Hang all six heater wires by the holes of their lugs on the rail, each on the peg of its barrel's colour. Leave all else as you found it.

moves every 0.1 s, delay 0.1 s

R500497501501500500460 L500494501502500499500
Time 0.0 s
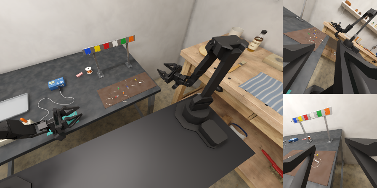C551 R525635411425509566565494575066 L413637338578509562561467428066

R489498498502491499460
R472500493502478496460
R458501489505464492490
R450503486509454486500
R451504484514449482500
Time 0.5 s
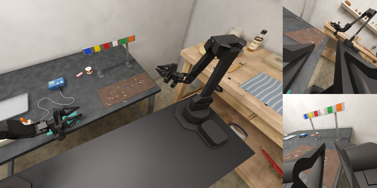C551 R517636409412511546545490589020 L413637338578509562561467428066

R455504483519448478500
R461504485523449476500
R465503488527451475500
R468503490530453474500
R470503492533454474500
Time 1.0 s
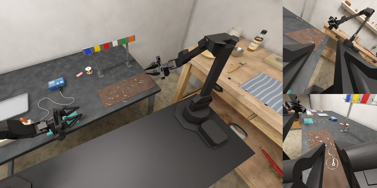C551 R500638402408537487473464589020 L413637338578509562561467428066

R472503494535456474500
R472502496537458475500
R472501497539460476500
R471501498541461476500
R469500498543462477500
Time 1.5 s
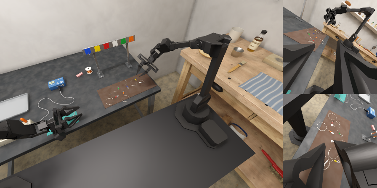C551 R490641398444576468418455535020 L413637338578509562561467428066

R466498499544463479500
R463498500545463480500
R459498500546463481500
R459505503545465481500
R460515505543466481500
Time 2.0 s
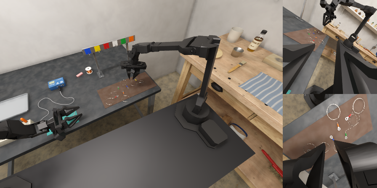C551 R478644396482598501407483469020 L413637338578509562561467428066

R469523509534473484500
R481526511523482489500
R490520511512491495500
L500494502
hold
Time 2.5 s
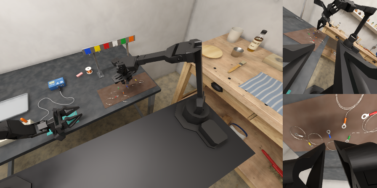C551 R469654398496594533420516442020 L413637338578509562561467428066

hold
R499498503
R499505506
R499513509
R499520511
R499522511
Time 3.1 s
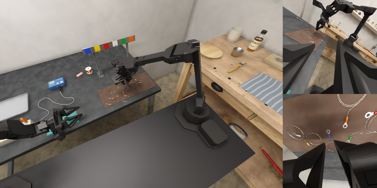C551 R469657399495594533421517442020 L413637338578509562561467428066

R498519509500500502500
R498515508500500502491
R498511506
R499508505501500501500
R499505504
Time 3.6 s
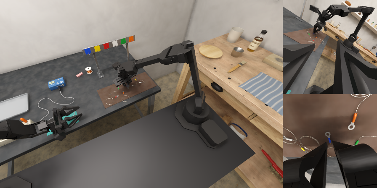C551 R468665402495594533420516442011 L413637338578509562561467428066

R499503503
hold
hold
R499500503500500501489
hold
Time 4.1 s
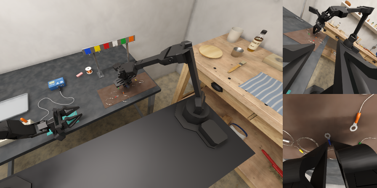C551 R468666402495594533421516442011 L413637338578509562561467428066

hold
hold
R499492503
R496478504501501503500
R495464504501501504500
R495452504
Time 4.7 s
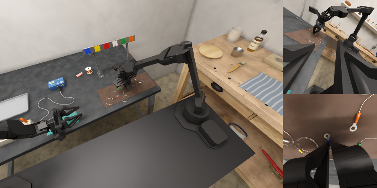C551 R468666402495594533421516441003 L413637338578509562561467428066

R494449505
R494459504
hold
hold
R494480504
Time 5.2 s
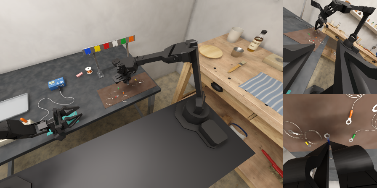C551 R469658402495594533421516441003 L413637338578509562561467428066

R493471504504495504500
R491456504506487504500
R485442504510475503500
R476434502514462502500
R469435501517454500500
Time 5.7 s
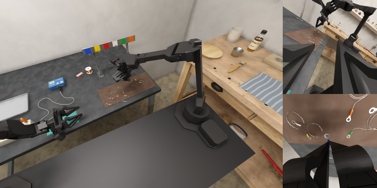C551 R467650403491593535432520430003 L413637338578509562561467428066

R464439499519450497500
R463443499521450495500
R464446499522450494500
R466452499523451492500
R466460499523451490500
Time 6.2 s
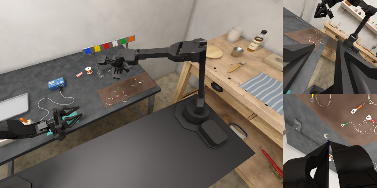C551 R456635402474586543497544410003 L413637338578509562561467428066

R467463498524453488500
R467464497526454487500
R467464496527455487500
R467463496528455487500
R467461497530456487500
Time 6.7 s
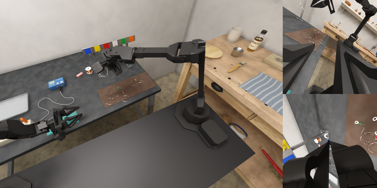C551 R445625401460578548560562449003 L413637338578509562561467428066

R467461499531457487500
R465459499533458486500
R463457499534459486500
R461457502535463487500
R458461508534467489500
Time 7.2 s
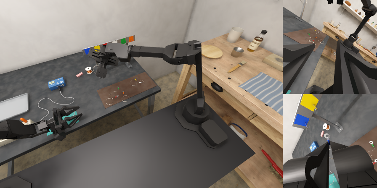C551 R433614401447568551584549522003 L413637338578509562561467428066

R462471513528475492500
R471483516519484496500
R482492516
R489494515504498501500
R493493513
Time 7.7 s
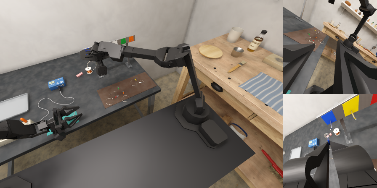C551 R421610405440559554578527557003 L413637338578509562561467428066

R494492509
R496491507501500503500
hold
hold
hold
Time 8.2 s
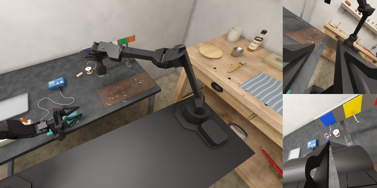C551 R419611408440559554578526557003 L413637338578509562561467428066

hold
R498490503
R497492505
R496494506
R496495508
R496493508
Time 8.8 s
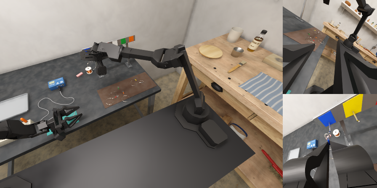C551 R419613408440559554578526557003 L413637338578509562561467428066

R495492508
R495491508
R494491508
R495490508
R495490508
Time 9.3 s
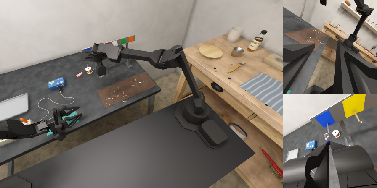C551 R418615411440559554578526557003 L413637338578509562561467428066

R496490508
R495490507
R496489506
hold
hold
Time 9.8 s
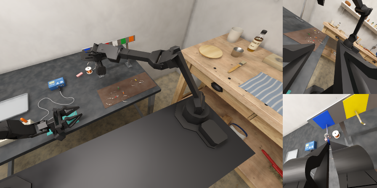C551 R417616413440559554578526557003 L413637338578509562561467428066

hold
R498491504503500503500
R497495506505500503500
R496497506506500505500
R495497505508499505517
hold
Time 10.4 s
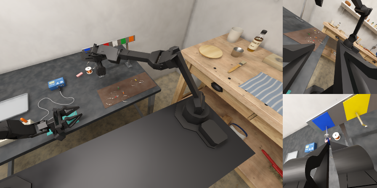C551 R416617414439556556577526558003 L413637338578509562561467428066

hold
R498493499
R499491497
R504481491501499503500
R509470484502499505500
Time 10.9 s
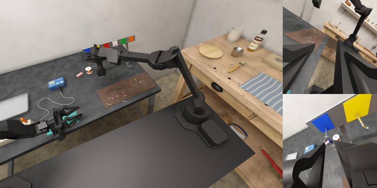C551 R415617415438553558577525559020 L413637338578509562561467428066

R516462475
R519454469
R516460474
R510470483502498504500
hold
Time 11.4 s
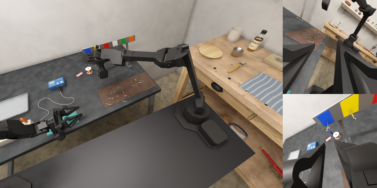C551 R420614406437552558576526560020 L413637338578509562561467428066

R504477499
R505477498501500504500
R514484492499501501500
R526494484496502498500
R541507475493503494500
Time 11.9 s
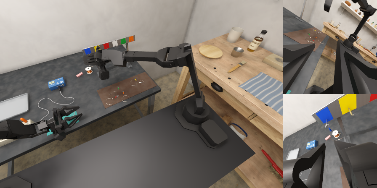C551 R423615405438554557577525559020 L413637338578509562561467428066

R551518468490504492500
R556526465489505490500
R558530464488506489500
R558532465489506488500
R557532465489507488500
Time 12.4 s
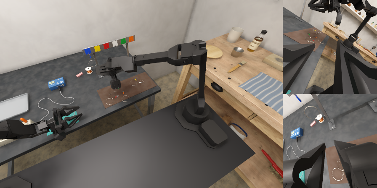C551 R443630393452571552584519551020 L413637338578509562561467428066

R555534467490507487500
R551537470491507487500
R539542480493507486500
R526544491494507488500
R512540501497505491500
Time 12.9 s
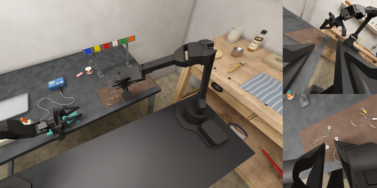C551 R462648382473585545591507540020 L413637338578509562561467428066

R504534506
R500519507
R498507506
hold
hold
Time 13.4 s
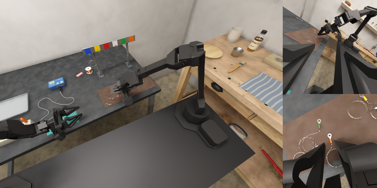C551 R464659383481588544593502537020 L413637338578509562561467428066

R498506504500499501500
R499513506
R499518507500499500500
R499515508500500500491
R496510507500500501500
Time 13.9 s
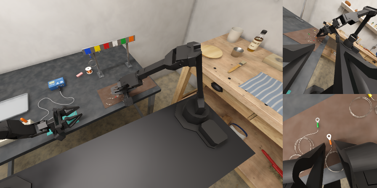C551 R464664384481588543592501538020 L413637338578509562561467428066

R493504506
R493501505
R493498504501500503500
hold
hold
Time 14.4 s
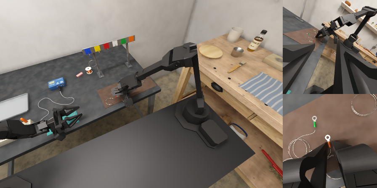C551 R464667385481588543592501538011 L413637338578509562561467428066

hold
hold
R496496503500499502489
hold
R496496503
R497496502500500501500
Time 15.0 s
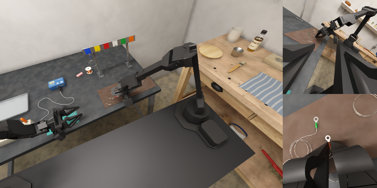C551 R463667385480588543592502539004 L413637338578509562561467428066

R497490502
R497480502501501502500
R497468502
R496455502
R493451502
R493460502
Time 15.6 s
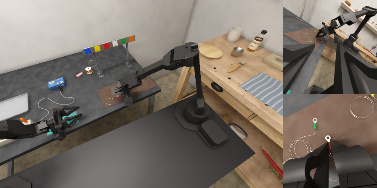C551 R464664386482588543592500538004 L413637338578509562561467428066

R494473501501501505500
R494480501
hold
R495476502503500505500
R498463504506499506500
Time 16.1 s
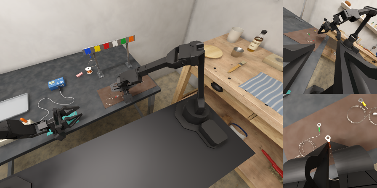C551 R464658386482588544593501538004 L413637338578509562561467428066

R503448513511499508500
R512438528518499509500
R519435543525500510500
R525436556530501509500
R527438563534501509500
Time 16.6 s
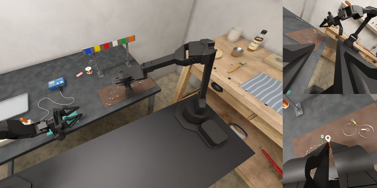C551 R467644392476579556592501538004 L413637338578509562561467428066

R528439565536499508500
R528438564536498507500
R528437562535498506500
R528437560533498506500
R528439558530499506500
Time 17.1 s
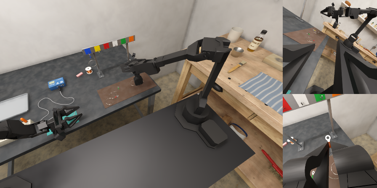C551 R478624417471544585593493536004 L413637338578509562561467428066

R523447556526500505500
R514461555521501503500
R504476547515501501500
R494490537
R491497525
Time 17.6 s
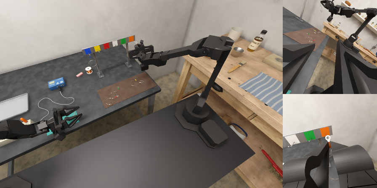C551 R486609439471515594594487531004 L413637338578509562561467428066

R490499515
R492498510
R494496508
R497494507
hold
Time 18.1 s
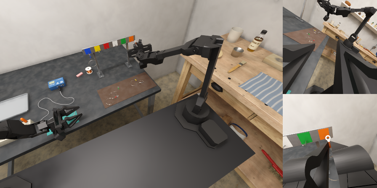C551 R484612445471512595594485531004 L413637338578509562561467428066

hold
R498491503
hold
R497491503
R496491505
R495493506503500502500
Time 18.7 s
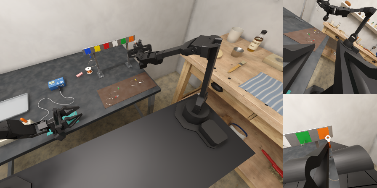C551 R484613446471512595594485531004 L413637338578508562561467428066

R495494508
R495495508
R495495509502500501500
R495496508
R495495508
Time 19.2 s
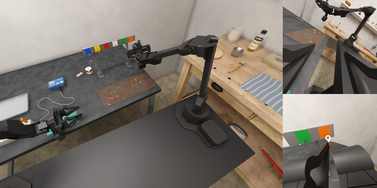C551 R482615448471512595594485531004 L413637338578508562561467428066

R495495508
R495494508501500502500
R496494507
hold
hold
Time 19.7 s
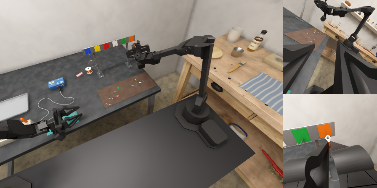C551 R481616450471512595594485531004 L413637338578508562561467428066

hold
hold
R498491505504500503500
R497492507506500504500
R496492509508501505500
R496491509509501505516
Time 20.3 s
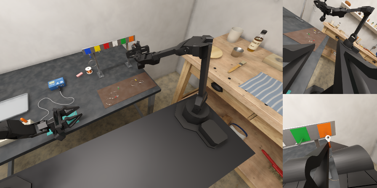C551 R481617451470510595594486531004 L413637338578508562561467428066

hold
R498489505506500503500
hold
R500488502
R503486495502500503500
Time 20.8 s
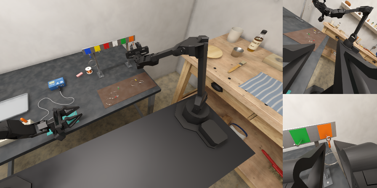C551 R480617452470504595594487530020 L413637338578508562561467428066

R507484486
R513484474
R515481467
R512482472503500504500
hold
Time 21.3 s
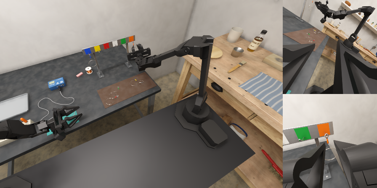C551 R483617445470504595594487530020 L413637338578508562561467428066

hold
hold
R494495485498499501500
R485504471493499500500
R473513453486499499500
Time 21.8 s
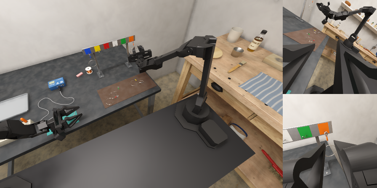C551 R484618442471505596595487529020 L413637338578508562561467428066

R465518440479500500500
R462525433472501501500
R461529430466503502500
R462532429462504503500
R462535428459504503500
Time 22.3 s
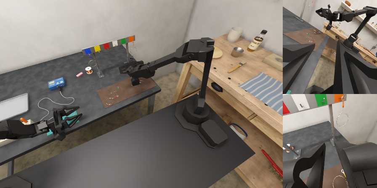C551 R471631418473538588594492532020 L413637338578508562561467428066

R462538429458502503500
R462539433460501503500
R466541449465502503500
R471542467472504501500
R478537488482504501500
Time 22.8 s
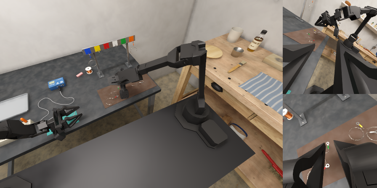C551 R459649393476578558595508530020 L413637338578508562561467428066

R484528503
R490514509496503503500
R492503508
R493496504500501503500
hold
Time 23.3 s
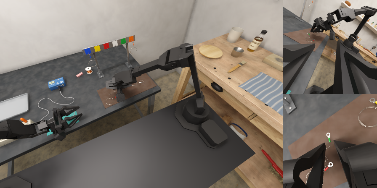C551 R456660392479585548596510525020 L413637338578508562561467428066

R493493502
R492498504
R491503507
R491507509
R491507511501500502492
R491504510
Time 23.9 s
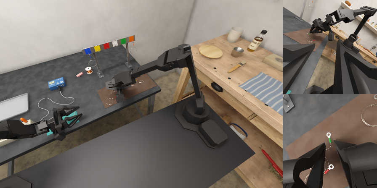C551 R455663393479585548596510525020 L413637338578508562561467428066

R491501508
R491498506
R492496505
R493495505
hold
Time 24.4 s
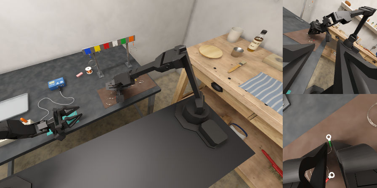C551 R454667395479585548596509525012 L413637338578508562561467428066

hold
R494494505500500503488
hold
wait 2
R495489505
R495482506501500504500
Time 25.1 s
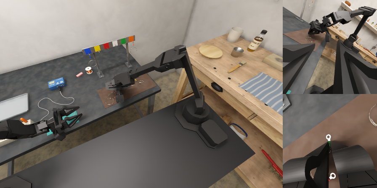C551 R453667395479585548596510525004 L413637338578508562561467428066

R495481508
R496486513501500503500
R496489517501500502500
R496490522
R496491523
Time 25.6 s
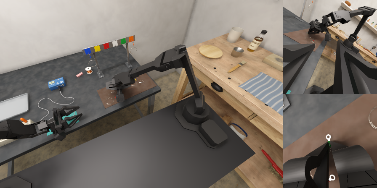C551 R454666397479585548596509526004 L413637338578508562561467428066

R496493521
R495493516
R494492511
hold
hold
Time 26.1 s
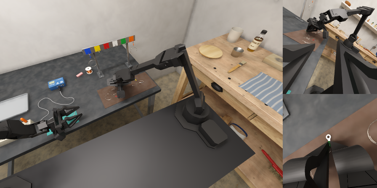C551 R454666403479585548596509525004 L413637338578508562561467428066

hold
R498486505501503503500
R503481507502506503500
R509480508502512504500
R513481507502519504500
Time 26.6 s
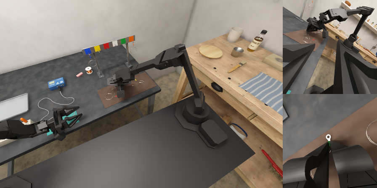C551 R455666404481585549597509522004 L413637338578508562561467428066

R520487502501529503500
R525494496500538502500
R526496487499546502500
R526496480499551502500
R526496476500552502500
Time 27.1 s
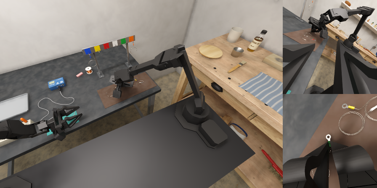C551 R465666403504585552596511474004 L413637338578508562561467428066

R524493475500550502500
R521489478500540502500
R518486482500530503500
R515487488500517503500
R513488493501508504500
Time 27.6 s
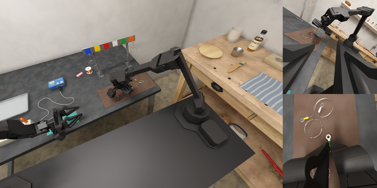C551 R476666394532586541564512424004 L413637338578508562561467428066

R513488495501502504500
R512489495
R511489496
R510489496
R508489497
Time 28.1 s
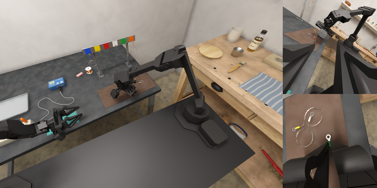C551 R483666392533586539561512421004 L413637338578508562561467428066

R506489497
R503489498501499503500
hold
hold
hold
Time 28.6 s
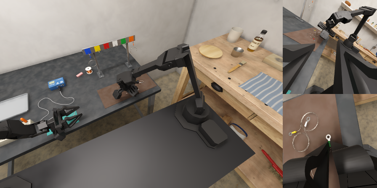C551 R486666391533586539561512422004 L413637338578508562561467428066

hold
R497495500501500502500
R499500500501500501516
R499501500501500500500
hold
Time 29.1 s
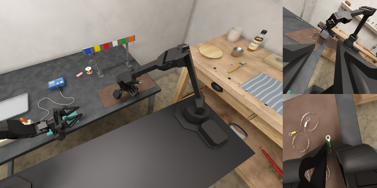C551 R486667391533586539560512421019 L413637338578508562561467428066

R499500499500499500500
R499496499499499501500 L502492503502500500467
R498485500494499504500 L511480510504499503500
R498473500487500509500 L522468519505497507500
R500468500474500517500 L536461530504494512500
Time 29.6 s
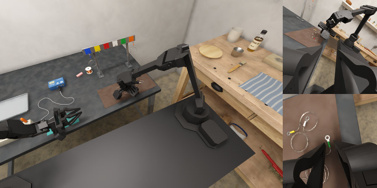C551 R486667390533587536562509422020 L414637339577511563562468429033

R501467502464500526500 L544464537500492516500
R504475504459500533500 L548480540492488519500
R505481505460502539500 L547494541486485520500
R504485506466504544500 L546501539482482520500
R503489507473507546500 L544508537479480519500
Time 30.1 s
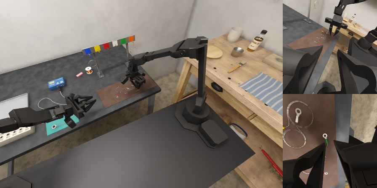C551 R489660391501599488566491425020 L431631353563535570577479440033

R503496508481510540500 L544509535477478517500
R502503507488511530500 L543508535477478515500
R500503504494510518500 L544514534476478512500
L543520532476478510500
L533528529478480508500
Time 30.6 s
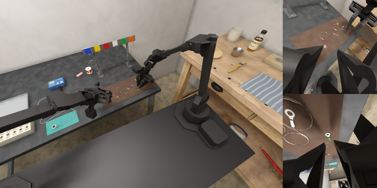C551 R491662393458585469561501421020 L448639366530569566595486472033

L522532526481483507500
L512529522488488504500
L505520520494493501500
L503508514
hold
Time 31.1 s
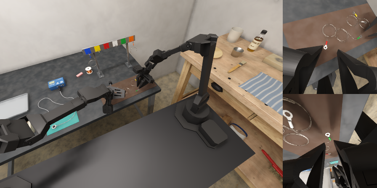C551 R491662393456584469559501419020 L455655374512585552599490493033

L500491507502499498500
hold
L501490505502500498493
L500497508500500497500
R498498501500500502500 L498506512498500496500
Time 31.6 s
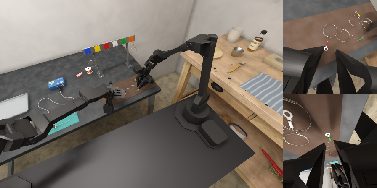C551 R491662393456584469559501419020 L455656375512585551599490493026

R493502500501498502500 L497512517497499496500
R489506499501496502500 L496513519497499496500
R487509497501495502500 L497509518
R486508497501495502492 L499505515500499497488
R488506499 L502500511
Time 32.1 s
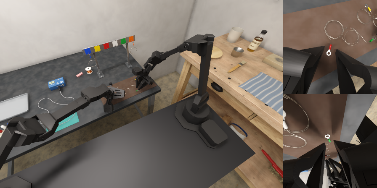C551 R489665391457584467563501422016 L453664380514587547599487494026

R490504500 L503497509502500498500
R493503500 L503495507
R495502499501500501500
L502491506
hold
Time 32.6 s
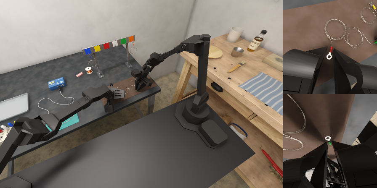C551 R488668391457584466564501423011 L454667381515587546599486494014

hold
hold
R497501498500500501490 L501491505502500499486
hold
hold
hold
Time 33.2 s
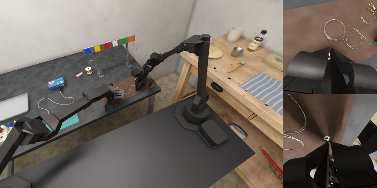C551 R487668391457583466564502423003 L454667382515587546599486494003

R497500499500499500500 L501488503
R495491501501497501500 L501475501503499498500
R492482503502495501500 L500462498504499498500
R491480505500493501500 L500455496
R490480507497492501500 L500450496504498497500
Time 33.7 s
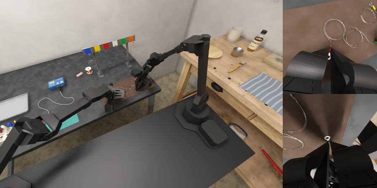C551 R487667391457584465565501424003 L454667381514587546599487495003

R492483508494491502500 L502451497505498497500
R494486508491490501500 L501455496
R495487508489489502500 L501457495504498498500
R494486508488489502500 L501458495504498498500
R493487507488490502500 L501458494
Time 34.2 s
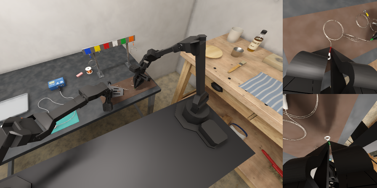C551 R485662392463580452574495433003 L452659379513587547599486498003

R493487506490491501500 L501460494504498498500
R493487505493491501500 L501462495
R493488504496492502500 L501464497503498498500
R494490503 L501467499
hold
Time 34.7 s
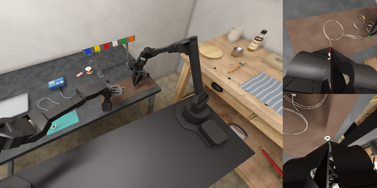C551 R484659393469572437582486444003 L452655376511587547599487500003

hold
R496494502 L503469503
R495493502
R494489505505498502500 L503470503505499496500
R493484508508497502500 L504471503505498495500
R492482510512495502500 L504472502506497494500
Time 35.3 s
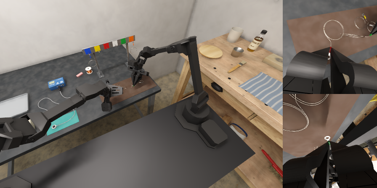C551 R483658393470571436583486446003 L451654375510588546599487502003

R490480511514493503500 L505473502506497493500
R489477513517491503500 L506473502506496493500
R488476513519490504500 L506473502506495492500
R488475514520488504500 L506473501506494492500
R488474514521487504500 L506474501506494492500
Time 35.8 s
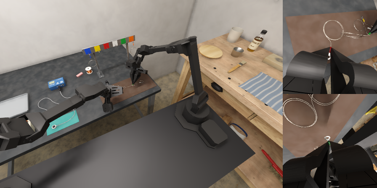C551 R482657396477580444588492452003 L452655375512587549598482508003

R487474514521487504500 L506474502506494491500
R486474514521486504500 L506474502506494491500
R485474514521486504500 L506473502506494491500
R485474514521485504500 L507472502506494491500
R485474513521485505500 L507472501506494491500
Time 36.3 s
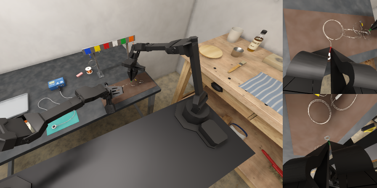C551 R479653400485591461595502468003 L452655375514585552595474517003

R485474512521485505500 L507472501506494491500
R485474511519485505500 L507473501506494491500
R485474510518486505500 L506473502506495492500
R486475509516487506500 L506473502506495492500
R487476508515488506500 L506473502506496493500
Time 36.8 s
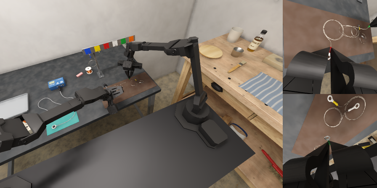C551 R475650403491597479599507490003 L453656375516582555590466525003

R488477507513490506500 L506472502506497493500
R489478506511492505500 L506472502505498494500
R490479505 L505472503505499495500
R492479504506497505500
R493480504 L504472503
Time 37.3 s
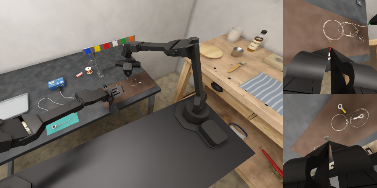C551 R473648405491599490599509504003 L454656374517581557587461529003

hold
hold
R491489502504498502500
R488495501504497501500
R484498499504495500500
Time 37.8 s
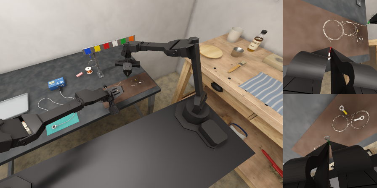C551 R472648405491599493599510506003 L454656375517580557587461530003

R482501496504493499500
R481497497505491499500
R479493498507490499500
R477491500510488500500
R475490501512487501500
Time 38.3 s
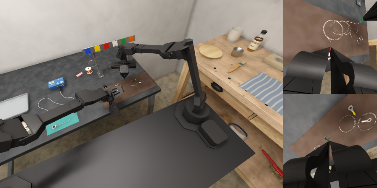C551 R466649404494600497599506516003 L454656374517580557587461530003

R477486500513486505500
R479482500512487508500
R484482500509491508500
hold
hold
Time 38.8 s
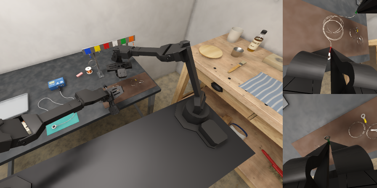C551 R460649404491599509595506532003 L454656374517580557587461530003

R497482501
hold
R497483500503499505500
R494484497504497507500
R491485494505495511500
R490486490505494513500
R491487487504495515500
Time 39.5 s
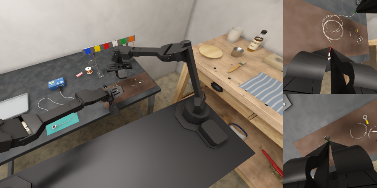C551 R459649403487599511594508534003 L454656374517580557587461530003

R494487485503497515500
R497488485502499516500
R502488485502503516500
R507489485503506518500
R511490485502510519500
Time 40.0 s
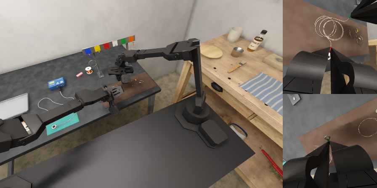C551 R458651398472595512590522538003 L454656374517580557587461530003

R512491486501512520500
R509491490
R504489495501506510500
R500488498501502506500
hold
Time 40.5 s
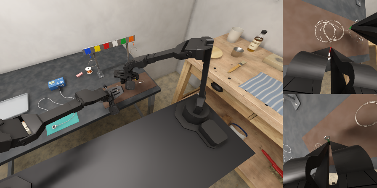C551 R463653394457589517589538526003 L454655374517580557587461530003

hold
R503488497499507509500
R509491495496513513500
R513492493493519514500
R513493493491519512500
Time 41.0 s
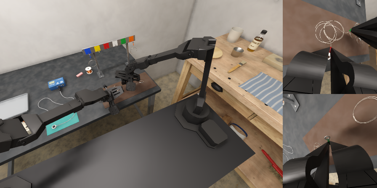C551 R464653392454587518588543520003 L454655374517580557587461530003

R513492494493517509500
R511490494496514507500
R511488495500511506500
R511486495502507505500
R515486498503503504500
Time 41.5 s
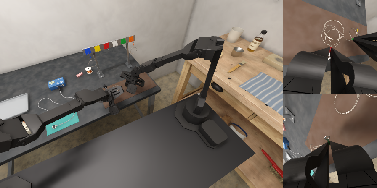C551 R470655390451585521586551494003 L454655374517580557587461530003

R519487504503502503500
R521491510
R520494513
R514494511502502503500
R507493507501502503500
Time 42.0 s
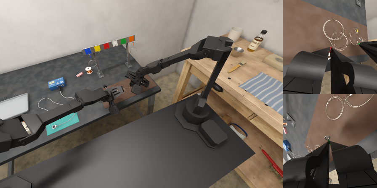C551 R478654390451584524585552493003 L454655374517580557587461529003

hold
hold
R508490506
R518487511502500502500
R527474524506498500500
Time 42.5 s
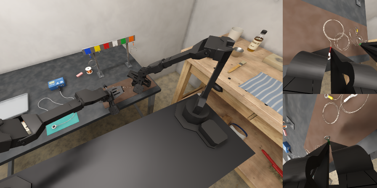C551 R481655391451584524585552492003 L454655374517580557587461529003

R529460536511495497500 L503475503504501498500
R517444542518488492500 L499485507503505502500
R501432545524479487500 L495494511501510507500
R486426544528472481500 L492499514500514510500
R482426544530468474500 L490504516499515512500
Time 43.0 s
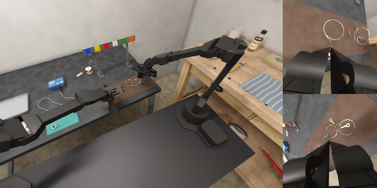C551 R489643403456584530590543510003 L454655375517581557590464524003

R482426544530470469500 L491504515499516511500
R483428544530473466500 L494502513499517510500
R483428546529480467500 L497504511499517509500
R482431548527486470500 L497506509499514507500
R481450549522492475500 L498508507500509504500
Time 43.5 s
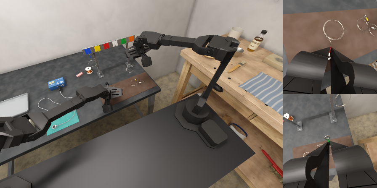C551 R483617420476584549583492555003 L451661379515586550598482502003

R481473548516497479500 L499508505500504501517
R483491541510499486500 L500502505
R485499532 L502493504502500499500
R489498523504500498500 L503470503504500498500
R493497517 L504448500505500497500
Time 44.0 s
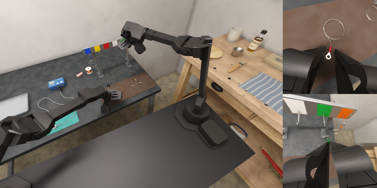C551 R476609436495577563571458557003 L449667379514588546599487494020

R495495512 L502428494506501496500
R496494509 L498411486507501495540
L486416475506501496540
L472432465502500498538
L461449456499499500500
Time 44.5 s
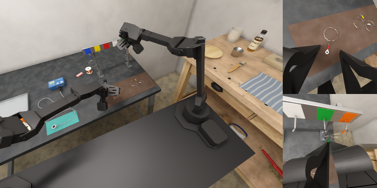C551 R474612440496577564571457556003 L448651375516586548599485494058

L454461453498497501500
L449468450498497502500
L448472449499497502500
L448473448499497502500
L449474448500497501500
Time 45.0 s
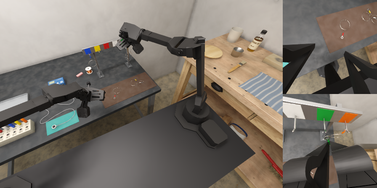C551 R474612440496577564571457556003 L431642356511590543599489497066

L451474449501497500500
L454475452502497499500
L461477460
L469480469503497498500
L480485480
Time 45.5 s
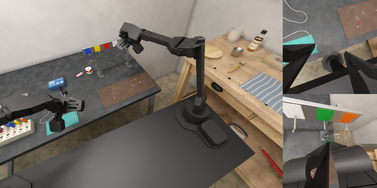C551 R474611441496577564571457556003 L412636336507591540600492501066

hold
hold
hold
R497491506
R496493508
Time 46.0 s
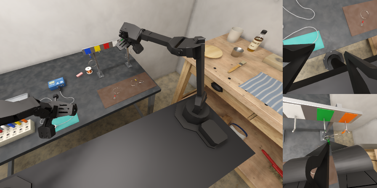C551 R474611441496577564571457556003 L407635330507591541600491502066

R495495510
R495496509501500502500
R495495509
R495495509
R496495508
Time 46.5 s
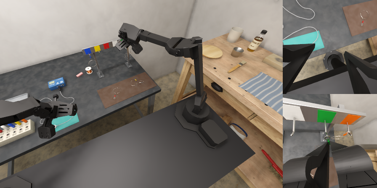C551 R473613443496577564571457556003 L407635330507591541600491502066

R496494508
R496494508
R495493508
R496493507
hold
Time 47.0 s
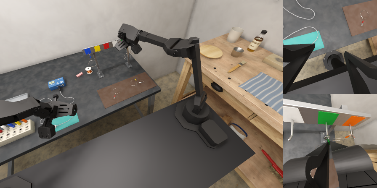C551 R472615444496577564571457556003 L407635330507591541600491502066

hold
hold
R501485504504500504500
R502481504506500505500
R501481505508500507500
R499480503509499507517
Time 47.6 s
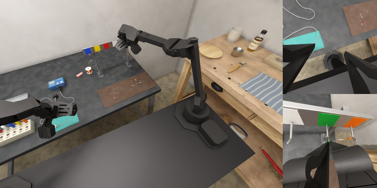C551 R471616446495576564571457556003 L407635330507591541600491502066

R498478502508499507500
hold
R499479499505499504500
R500479497504499503500
R503478492
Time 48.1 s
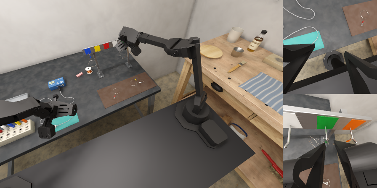C551 R470616447492572569573457553020 L407635330507591541600491502066

R507476485
R511473475502500503500
R512471470
R510473475
R507477484
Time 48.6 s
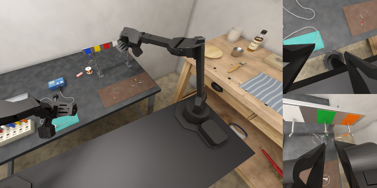C551 R473614441493572569573457553020 L407635330507591541600491502066

hold
hold
hold
R503483499
R506488496500502506500
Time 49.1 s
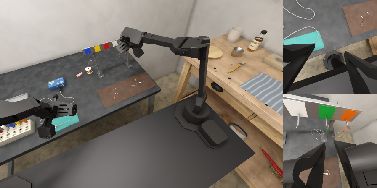C551 R474612438492572569573457553020 L407635330507591541600491502066

R514499488492509514500
R521510480484517523500
R527518475477526531500
R528521474474532536500
R525520475473536537500
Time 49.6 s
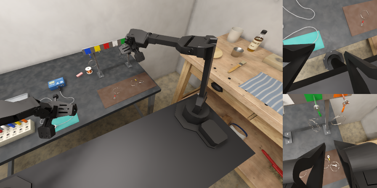C551 R480620432488582556589484542020 L407635330507591541600491502066

R521519477473539536500
R519517478473541534500
R518516479473543533500
R518515480473544531500
R518515481473545529500
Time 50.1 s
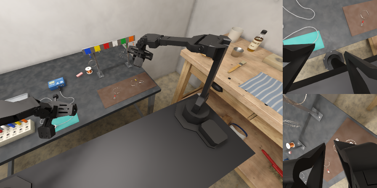C551 R488632422473591532593533483020 L407635330507591541600491502066

R518516482473546527500
R518518482472547525500
R516520482472547522500
R514526482471547519500
R509535484470546515500
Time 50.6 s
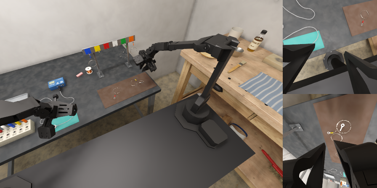C551 R496644415460590517547536419020 L407635330507591541600491502066

R504541488473540511500
R497542493481526506500
R494533497
R493518500497505501500
hold
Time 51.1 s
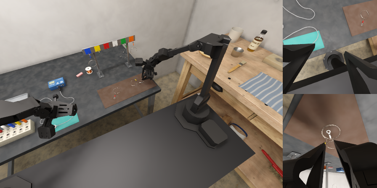C551 R497659411455589508506512401020 L407635330507591541600491502066

hold
hold
R493503503501499502500
R488507504501497502500
R486510505
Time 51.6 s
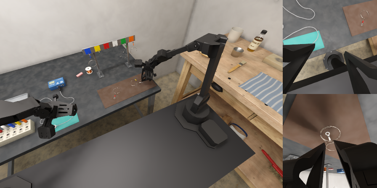C551 R496661410456589508506512401020 L407635330507591541600491502066

R485508505502498502491
R487505505502499502500
R489503505
R491500505
R492498505
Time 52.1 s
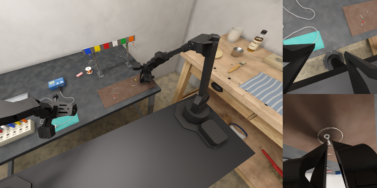C551 R493666410455589506509511401011 L407635330507591541600491502066

hold
R494495504
hold
hold
R494495504501500502489
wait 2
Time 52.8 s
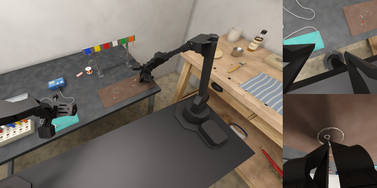C551 R492667411455589506509512401004 L407635330507591541600491502066

hold
R496490504
R496480504502500502500
R496468504503500502500
R495456505
R494455506
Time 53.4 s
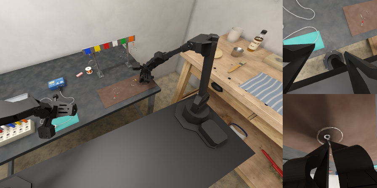C551 R493666410455589506508510401004 L407635330507591541600491502066

R494465505
hold
R495483504503499503500
hold
hold
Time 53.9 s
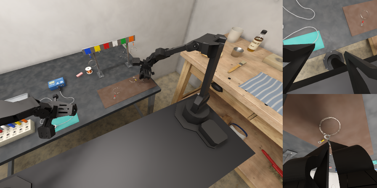C551 R492658411455589506508511401003 L407635330507591541600491502066

hold
R494469505508493503500
R491453506514485502500
R486439508522473501500
R480435509528464499500
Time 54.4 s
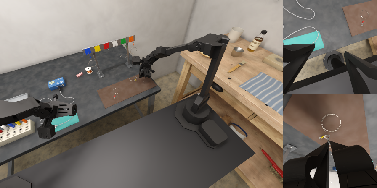C551 R492652411455589508517518403004 L407635330507591541600491502066

R475442509530458496500
R473450510531456493500
R473454511531456490500
R474455512531456489500
R474455512531457487500
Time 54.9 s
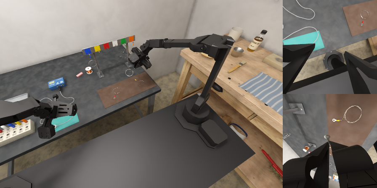C551 R484635414456589516569544442003 L407635330507591541600491502066

R474456512531458486500
R474455512531458485500
R473455512531459484500
R471452514532460483500
R468450516532462483500
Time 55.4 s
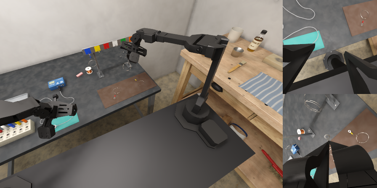C551 R474621419463588528593535511003 L407635330507591541600491502066

R465454521530467484500
R466462526526474486500
R472477527518484491500
R480490526
R487496520
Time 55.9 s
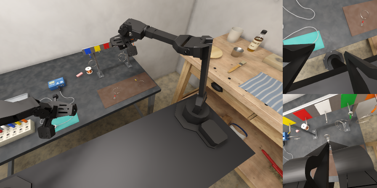C551 R462609427467584544584504555003 L407635330507591541600491502066

R492498515
R496495512
R496494509
hold
hold
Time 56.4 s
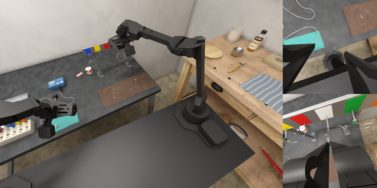C551 R460612431468584544583502555003 L407635330507591541600491502066

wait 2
R498491506502500503500
R497493509
R496495510
R496495511
R495494509
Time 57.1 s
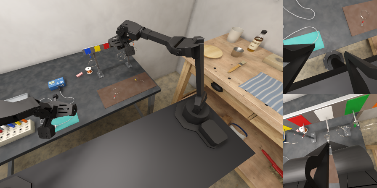C551 R459613432468584544583503556003 L407635330507591541600491502066

R495493508
R495493508
R495493508
R495493509
R495492509
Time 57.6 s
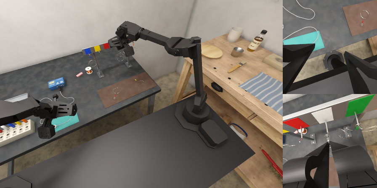C551 R458615435468584544583503556003 L407635330507591541600491502066

hold
hold
R498490504
hold
hold
R500485504504500504500
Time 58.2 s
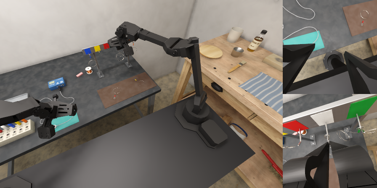C551 R457616436468584544583503555003 L407635330507591541600491502066

R501482504506500506500
R500482504508500507500
R499480503509500508517
R499478502508500507500
hold
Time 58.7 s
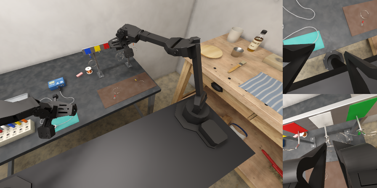C551 R457617438465580549583503555020 L407635330507591541600491502066

hold
R500478497
R503476492
R507474486503499504500
R513470477
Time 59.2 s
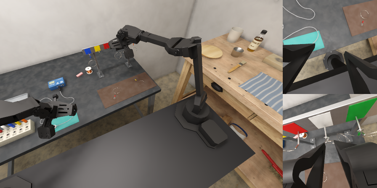C551 R457617437464579550583503555020 L407635330507591541600491502066

R517468471
R514470476
hold
R504480493
hold
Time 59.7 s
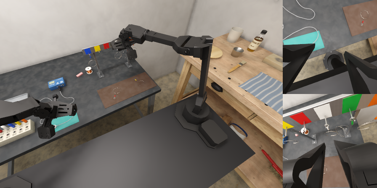C551 R461613430463578550583503556020 L407635330507591541600491502066

R503484497502500503500
R509494492502499501500
R518507485501499498500
R526523477502497496500
R532534471502496494500
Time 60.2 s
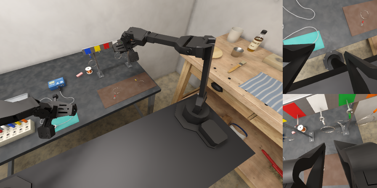C551 R465617427466580549583501556020 L407635330507591541600491502066

R536542468503494493500
R539545468503493493500
R538548470503493493500
R536551474502493493500
R528554484500494492500
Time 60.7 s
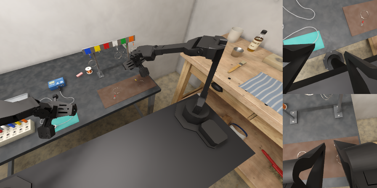C551 R480639415473584548578490562020 L407635330507591541600491502066

R518553494498495492500
R507544504
R499532510
R496516510
R495505507501500501500
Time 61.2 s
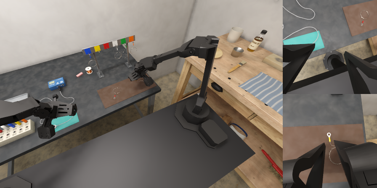C551 R486659413479587544574484566020 L407634330507591541600491502066

hold
hold
R492500505501503502500
R491506506501507502500
R490509507501508502500
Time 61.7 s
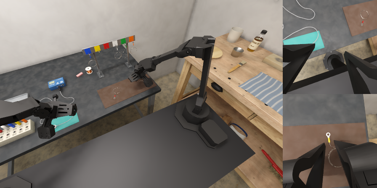C551 R485661414480587544575484564020 L407634330507591541600491502066

R490508507502506501491
R491505508
R493502508502501501500
R494500507
R494498506
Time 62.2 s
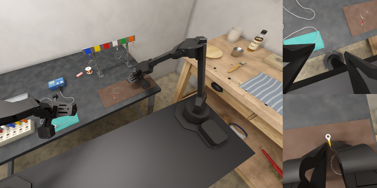C551 R484666416484587546579484559011 L407634330507591541600491502066

R494496506
hold
hold
R495496506501500502489
hold
hold
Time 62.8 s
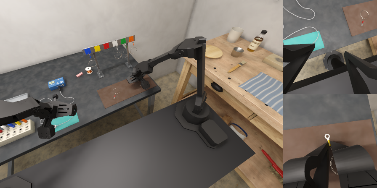C551 R484667416483587546579484559004 L407634330507591541600491502066

hold
R496490505501500503500
R496480506
R496468506502501504500
R496456507
R494453507
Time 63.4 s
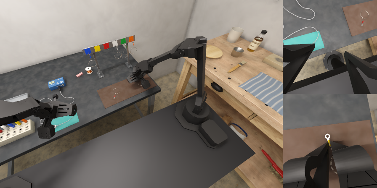C551 R484665416484588546579484559004 L407634330507591541600491502066

R494462506503501504500
hold
hold
hold
R491465503506500505500
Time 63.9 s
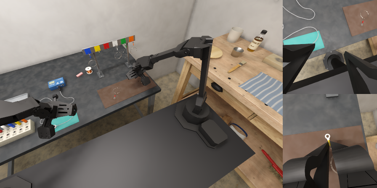C551 R484658417484587546580484558004 L407634330507591541600491502066

R486448501509500506500
R470434497516499506500
R455431492521498505500
R442430489527499505500
R435428487532500507500
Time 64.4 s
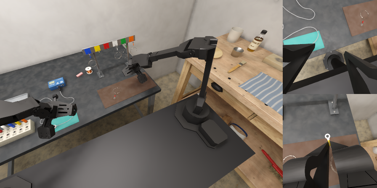C551 R476644416482579558581478555004 L407634330507591541600491502066

R434430488536502510500 L500490502502500499500
R434431488538504513500
R434429488538505519500
R436430489536506523500
R440440494532506525500
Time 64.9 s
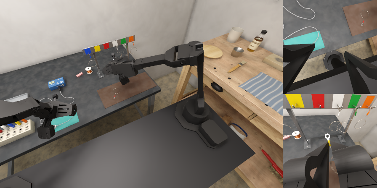C551 R451620410476541588588470538004 L407635330507591541600491502066

R446453501526505523500
R460471510518504517500
R474486517511503510500
R485493517
R492494516
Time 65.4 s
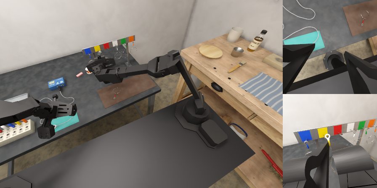C551 R434610411475511596595482526004 L407634330507591541600491502066

R495492512
R495491507
R496490504
hold
hold
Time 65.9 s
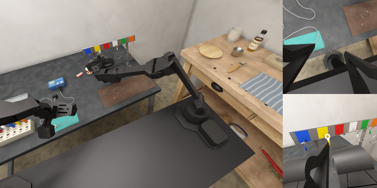C551 R432612415477510597595482525004 L407634330507591541600491502066

hold
R497490505
R496492507
R495493509
R495493509
R495493509
R495493508
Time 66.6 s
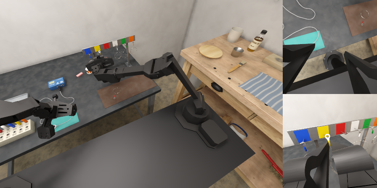C551 R431613417477510597595483525004 L407634330507591541600491502066

R496492507
R496492507
R496492507
R496492506
R496491505
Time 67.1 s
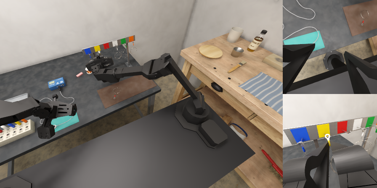C551 R430615419477510597595483525004 L407634330507591541600491502066

R497489504
R498488503
hold
R499488502
R500492504503500502500
R500495505505500503500
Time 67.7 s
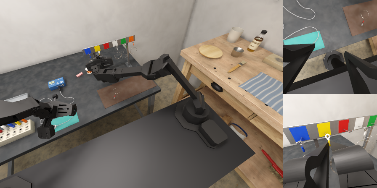C551 R429616419477510597595483525004 L407634330507591541600491502066

R498493507507500505500
R498490508508501506516
R498488507507501505500
hold
hold
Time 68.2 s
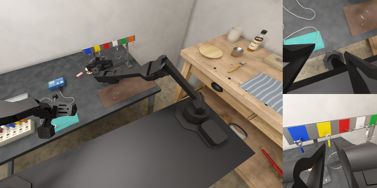C551 R428617421477503597596485524020 L407634330507591541600491502066

R500486501
R504480494502500504500
R508474485502500505500
R512475473
R514471465501499505500
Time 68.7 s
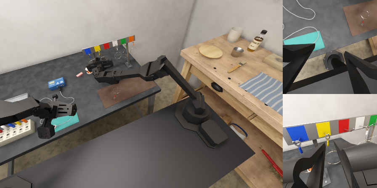C551 R429618421477502597596485523020 L407634330507591541600491502066

R511473469501499505500
hold
R506478493
hold
R506479500499501507500
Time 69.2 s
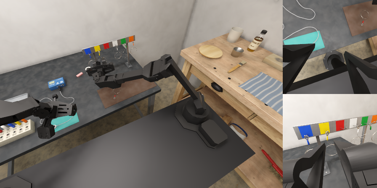C551 R432616411476502597596486524020 L407634330507591541600491502066

R510486494489504517500
R515495488478508529500
R516499483470513540500
R515500482467516545500
R514498485466520547500
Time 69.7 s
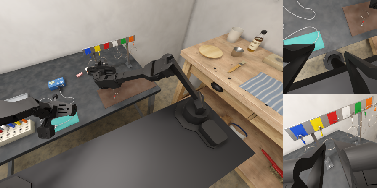C551 R435620409481516597598511517020 L407634330507591541600491502066

R514495489466523548500
R514494490467526546500
R513494491467529545500
R512495491467532543500
R511494491468534541500
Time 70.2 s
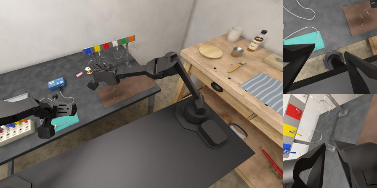C551 R441629404491552585573561470020 L407634330507591541600491502066

R511494490468536539500
R510494490469537537500
R509494489468539535500
R508494489468541532500
R509496488468543528500
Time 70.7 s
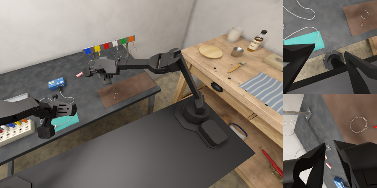C551 R446637399496581558512558419020 L407634330507591541600491502066

R510499487468545524500
R510498486468546521500
R509499486468547518500
R510507485468547513500
R510514485467548509500
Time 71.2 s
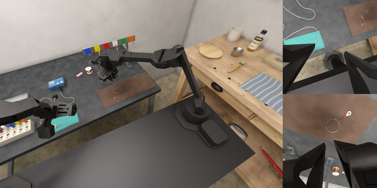C551 R450644394495598520445513418020 L407634330507591541600491502066

R509516485466548505500
R507517485465548502500
R504521485465547498500
R502523484466544496500
R498524484473534496500
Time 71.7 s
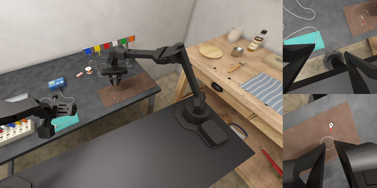C551 R453652388488597479405483473020 L407634330507591541600491502066

R495523485482521498500
R494516489491511500500
hold
hold
hold
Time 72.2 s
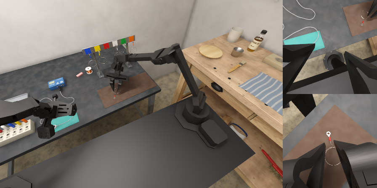C551 R453661383483590460402485509020 L407634330507591541600491502066

R496503494500500501500
R495509491500499501500
R494512488
R495511488500499502492
R496508491
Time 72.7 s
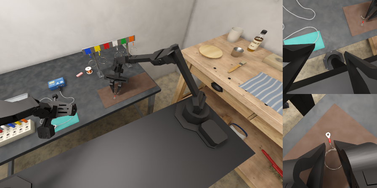C551 R452664382483590460402485509020 L407634330507591541600491502066

R497506494
R497503497
hold
hold
R497497498
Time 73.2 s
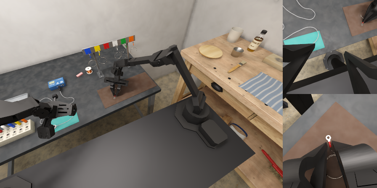C551 R452668380482590460402484509012 L407634330507591541600491502066

R497497498
hold
R497496498500499501489
hold
R497496498
hold
R497494499
R495481501502499503500
R493467503503500504500
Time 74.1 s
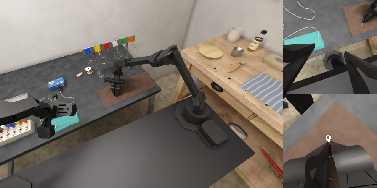C551 R452668380482590460402485509004 L407634330507591541600491502066

R491453503503500505500
R490443503
R491448502
hold
hold
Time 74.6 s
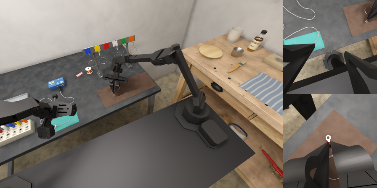C551 R451660380482590460402484509004 L407634330507591541600491502066

hold
R493465502510491507500
R493451504518481510500
R492442507528470513500
R491441510534462513500
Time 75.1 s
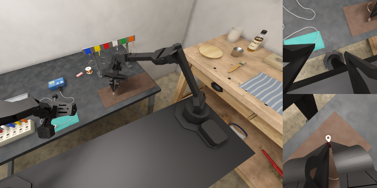C551 R452656381483592464402483501004 L407634330507591541600491502066

R493447515538459511500
R494451519539457508500
R497455521539456504500
R499459521539456499500
R499460520538456496500
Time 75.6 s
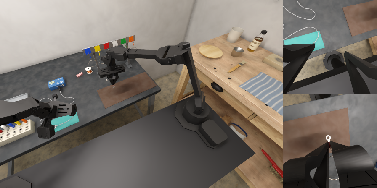C551 R451643385486599500421489440004 L407634330507591541600491502066

R500462519538457493500
R499461519537457490500
R498461519537458487500
R498461519536459484500
R498461517536460481500
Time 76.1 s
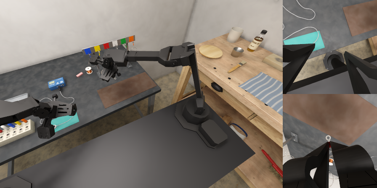C551 R451635393488591540473536410004 L407634330507591541600491502066

R498461517536462479500
R499460517536463477500
R499460517536464475500
R499460517535466473500
R498459517535468471500
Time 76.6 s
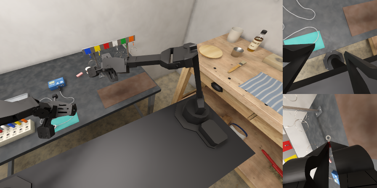C551 R451626400485569571538570439004 L407634330507591541600491502066

R497458517536469469500
R498457518536471468500
R499456519537474467500
R500455520537476466500
R500455522538479464500
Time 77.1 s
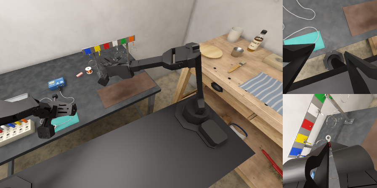C551 R450617407477540589584554498004 L407634330507591541600491502066

R497463528537482462500
R492473532536485463500
R489484530527490473500
R487496526517494483500
R488500518
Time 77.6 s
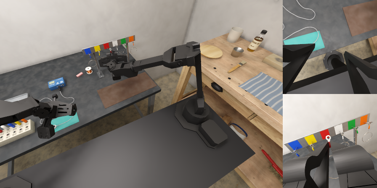C551 R448608417467511594594496533004 L407634330507591541600491502066

R489496512504498500500
R491494509
R494493507
hold
R497491504
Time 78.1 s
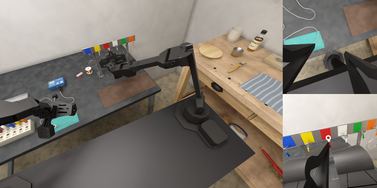C551 R445611422465508594593487535004 L407634330507591541600491502066

hold
hold
R497491504
R496492506
R496494508
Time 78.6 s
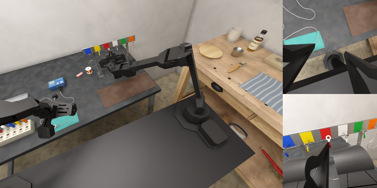C551 R444612423465508593593487535004 L407634330507591541600491502066

R495494509
R495494509
R495493508
R496494508
R496494507
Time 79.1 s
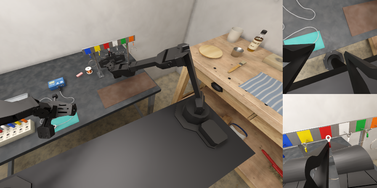C551 R443614425465508593593487535004 L407634330507591541600491502066

R496493507
R496493506
R496491505
hold
hold
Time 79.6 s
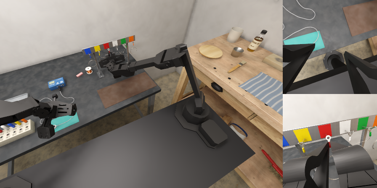C551 R442616427465508594593487535004 L407634330507591541600491502066

R498489502
hold
R498490503503500503500
R497490504505500505500
R496491507507501506500
R496490508508501506516
R497489507507501505500
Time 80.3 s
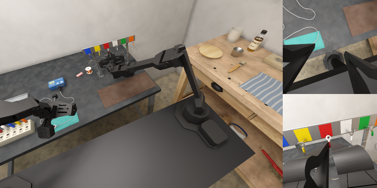C551 R442616428465505594593489535004 L407634330507591541600491503066

hold
hold
R500486501
R504483495502500504500
R509479486
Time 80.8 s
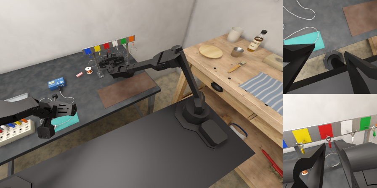C551 R441616429465500594593489534020 L407634330507591541600491503066

R516479471
R521476456502499505540
R525478444501499505540
R528483439501499504538
R527485445
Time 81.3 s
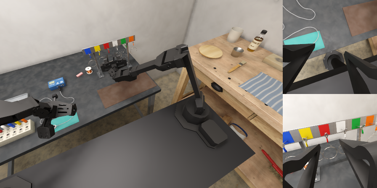C551 R446616418465500594593490534058 L407634330507591541600491503066

R523485455
R517485472
hold
R506485495500501504500
hold
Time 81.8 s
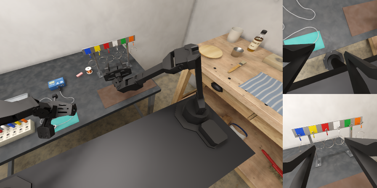C551 R453616402465499594593489535066 L407634330507591541600491503066

hold
hold
hold
hold
hold
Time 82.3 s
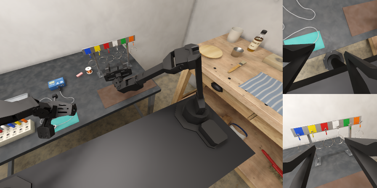C551 R454617402465500594593490534066 L407634330507591541600491503066

hold
hold
hold
hold
hold
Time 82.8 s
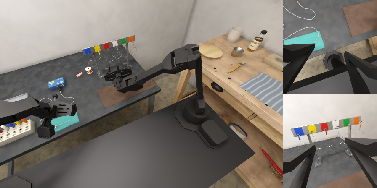C551 R454617402465500594593490534066 L407634330507591541600491503066

done
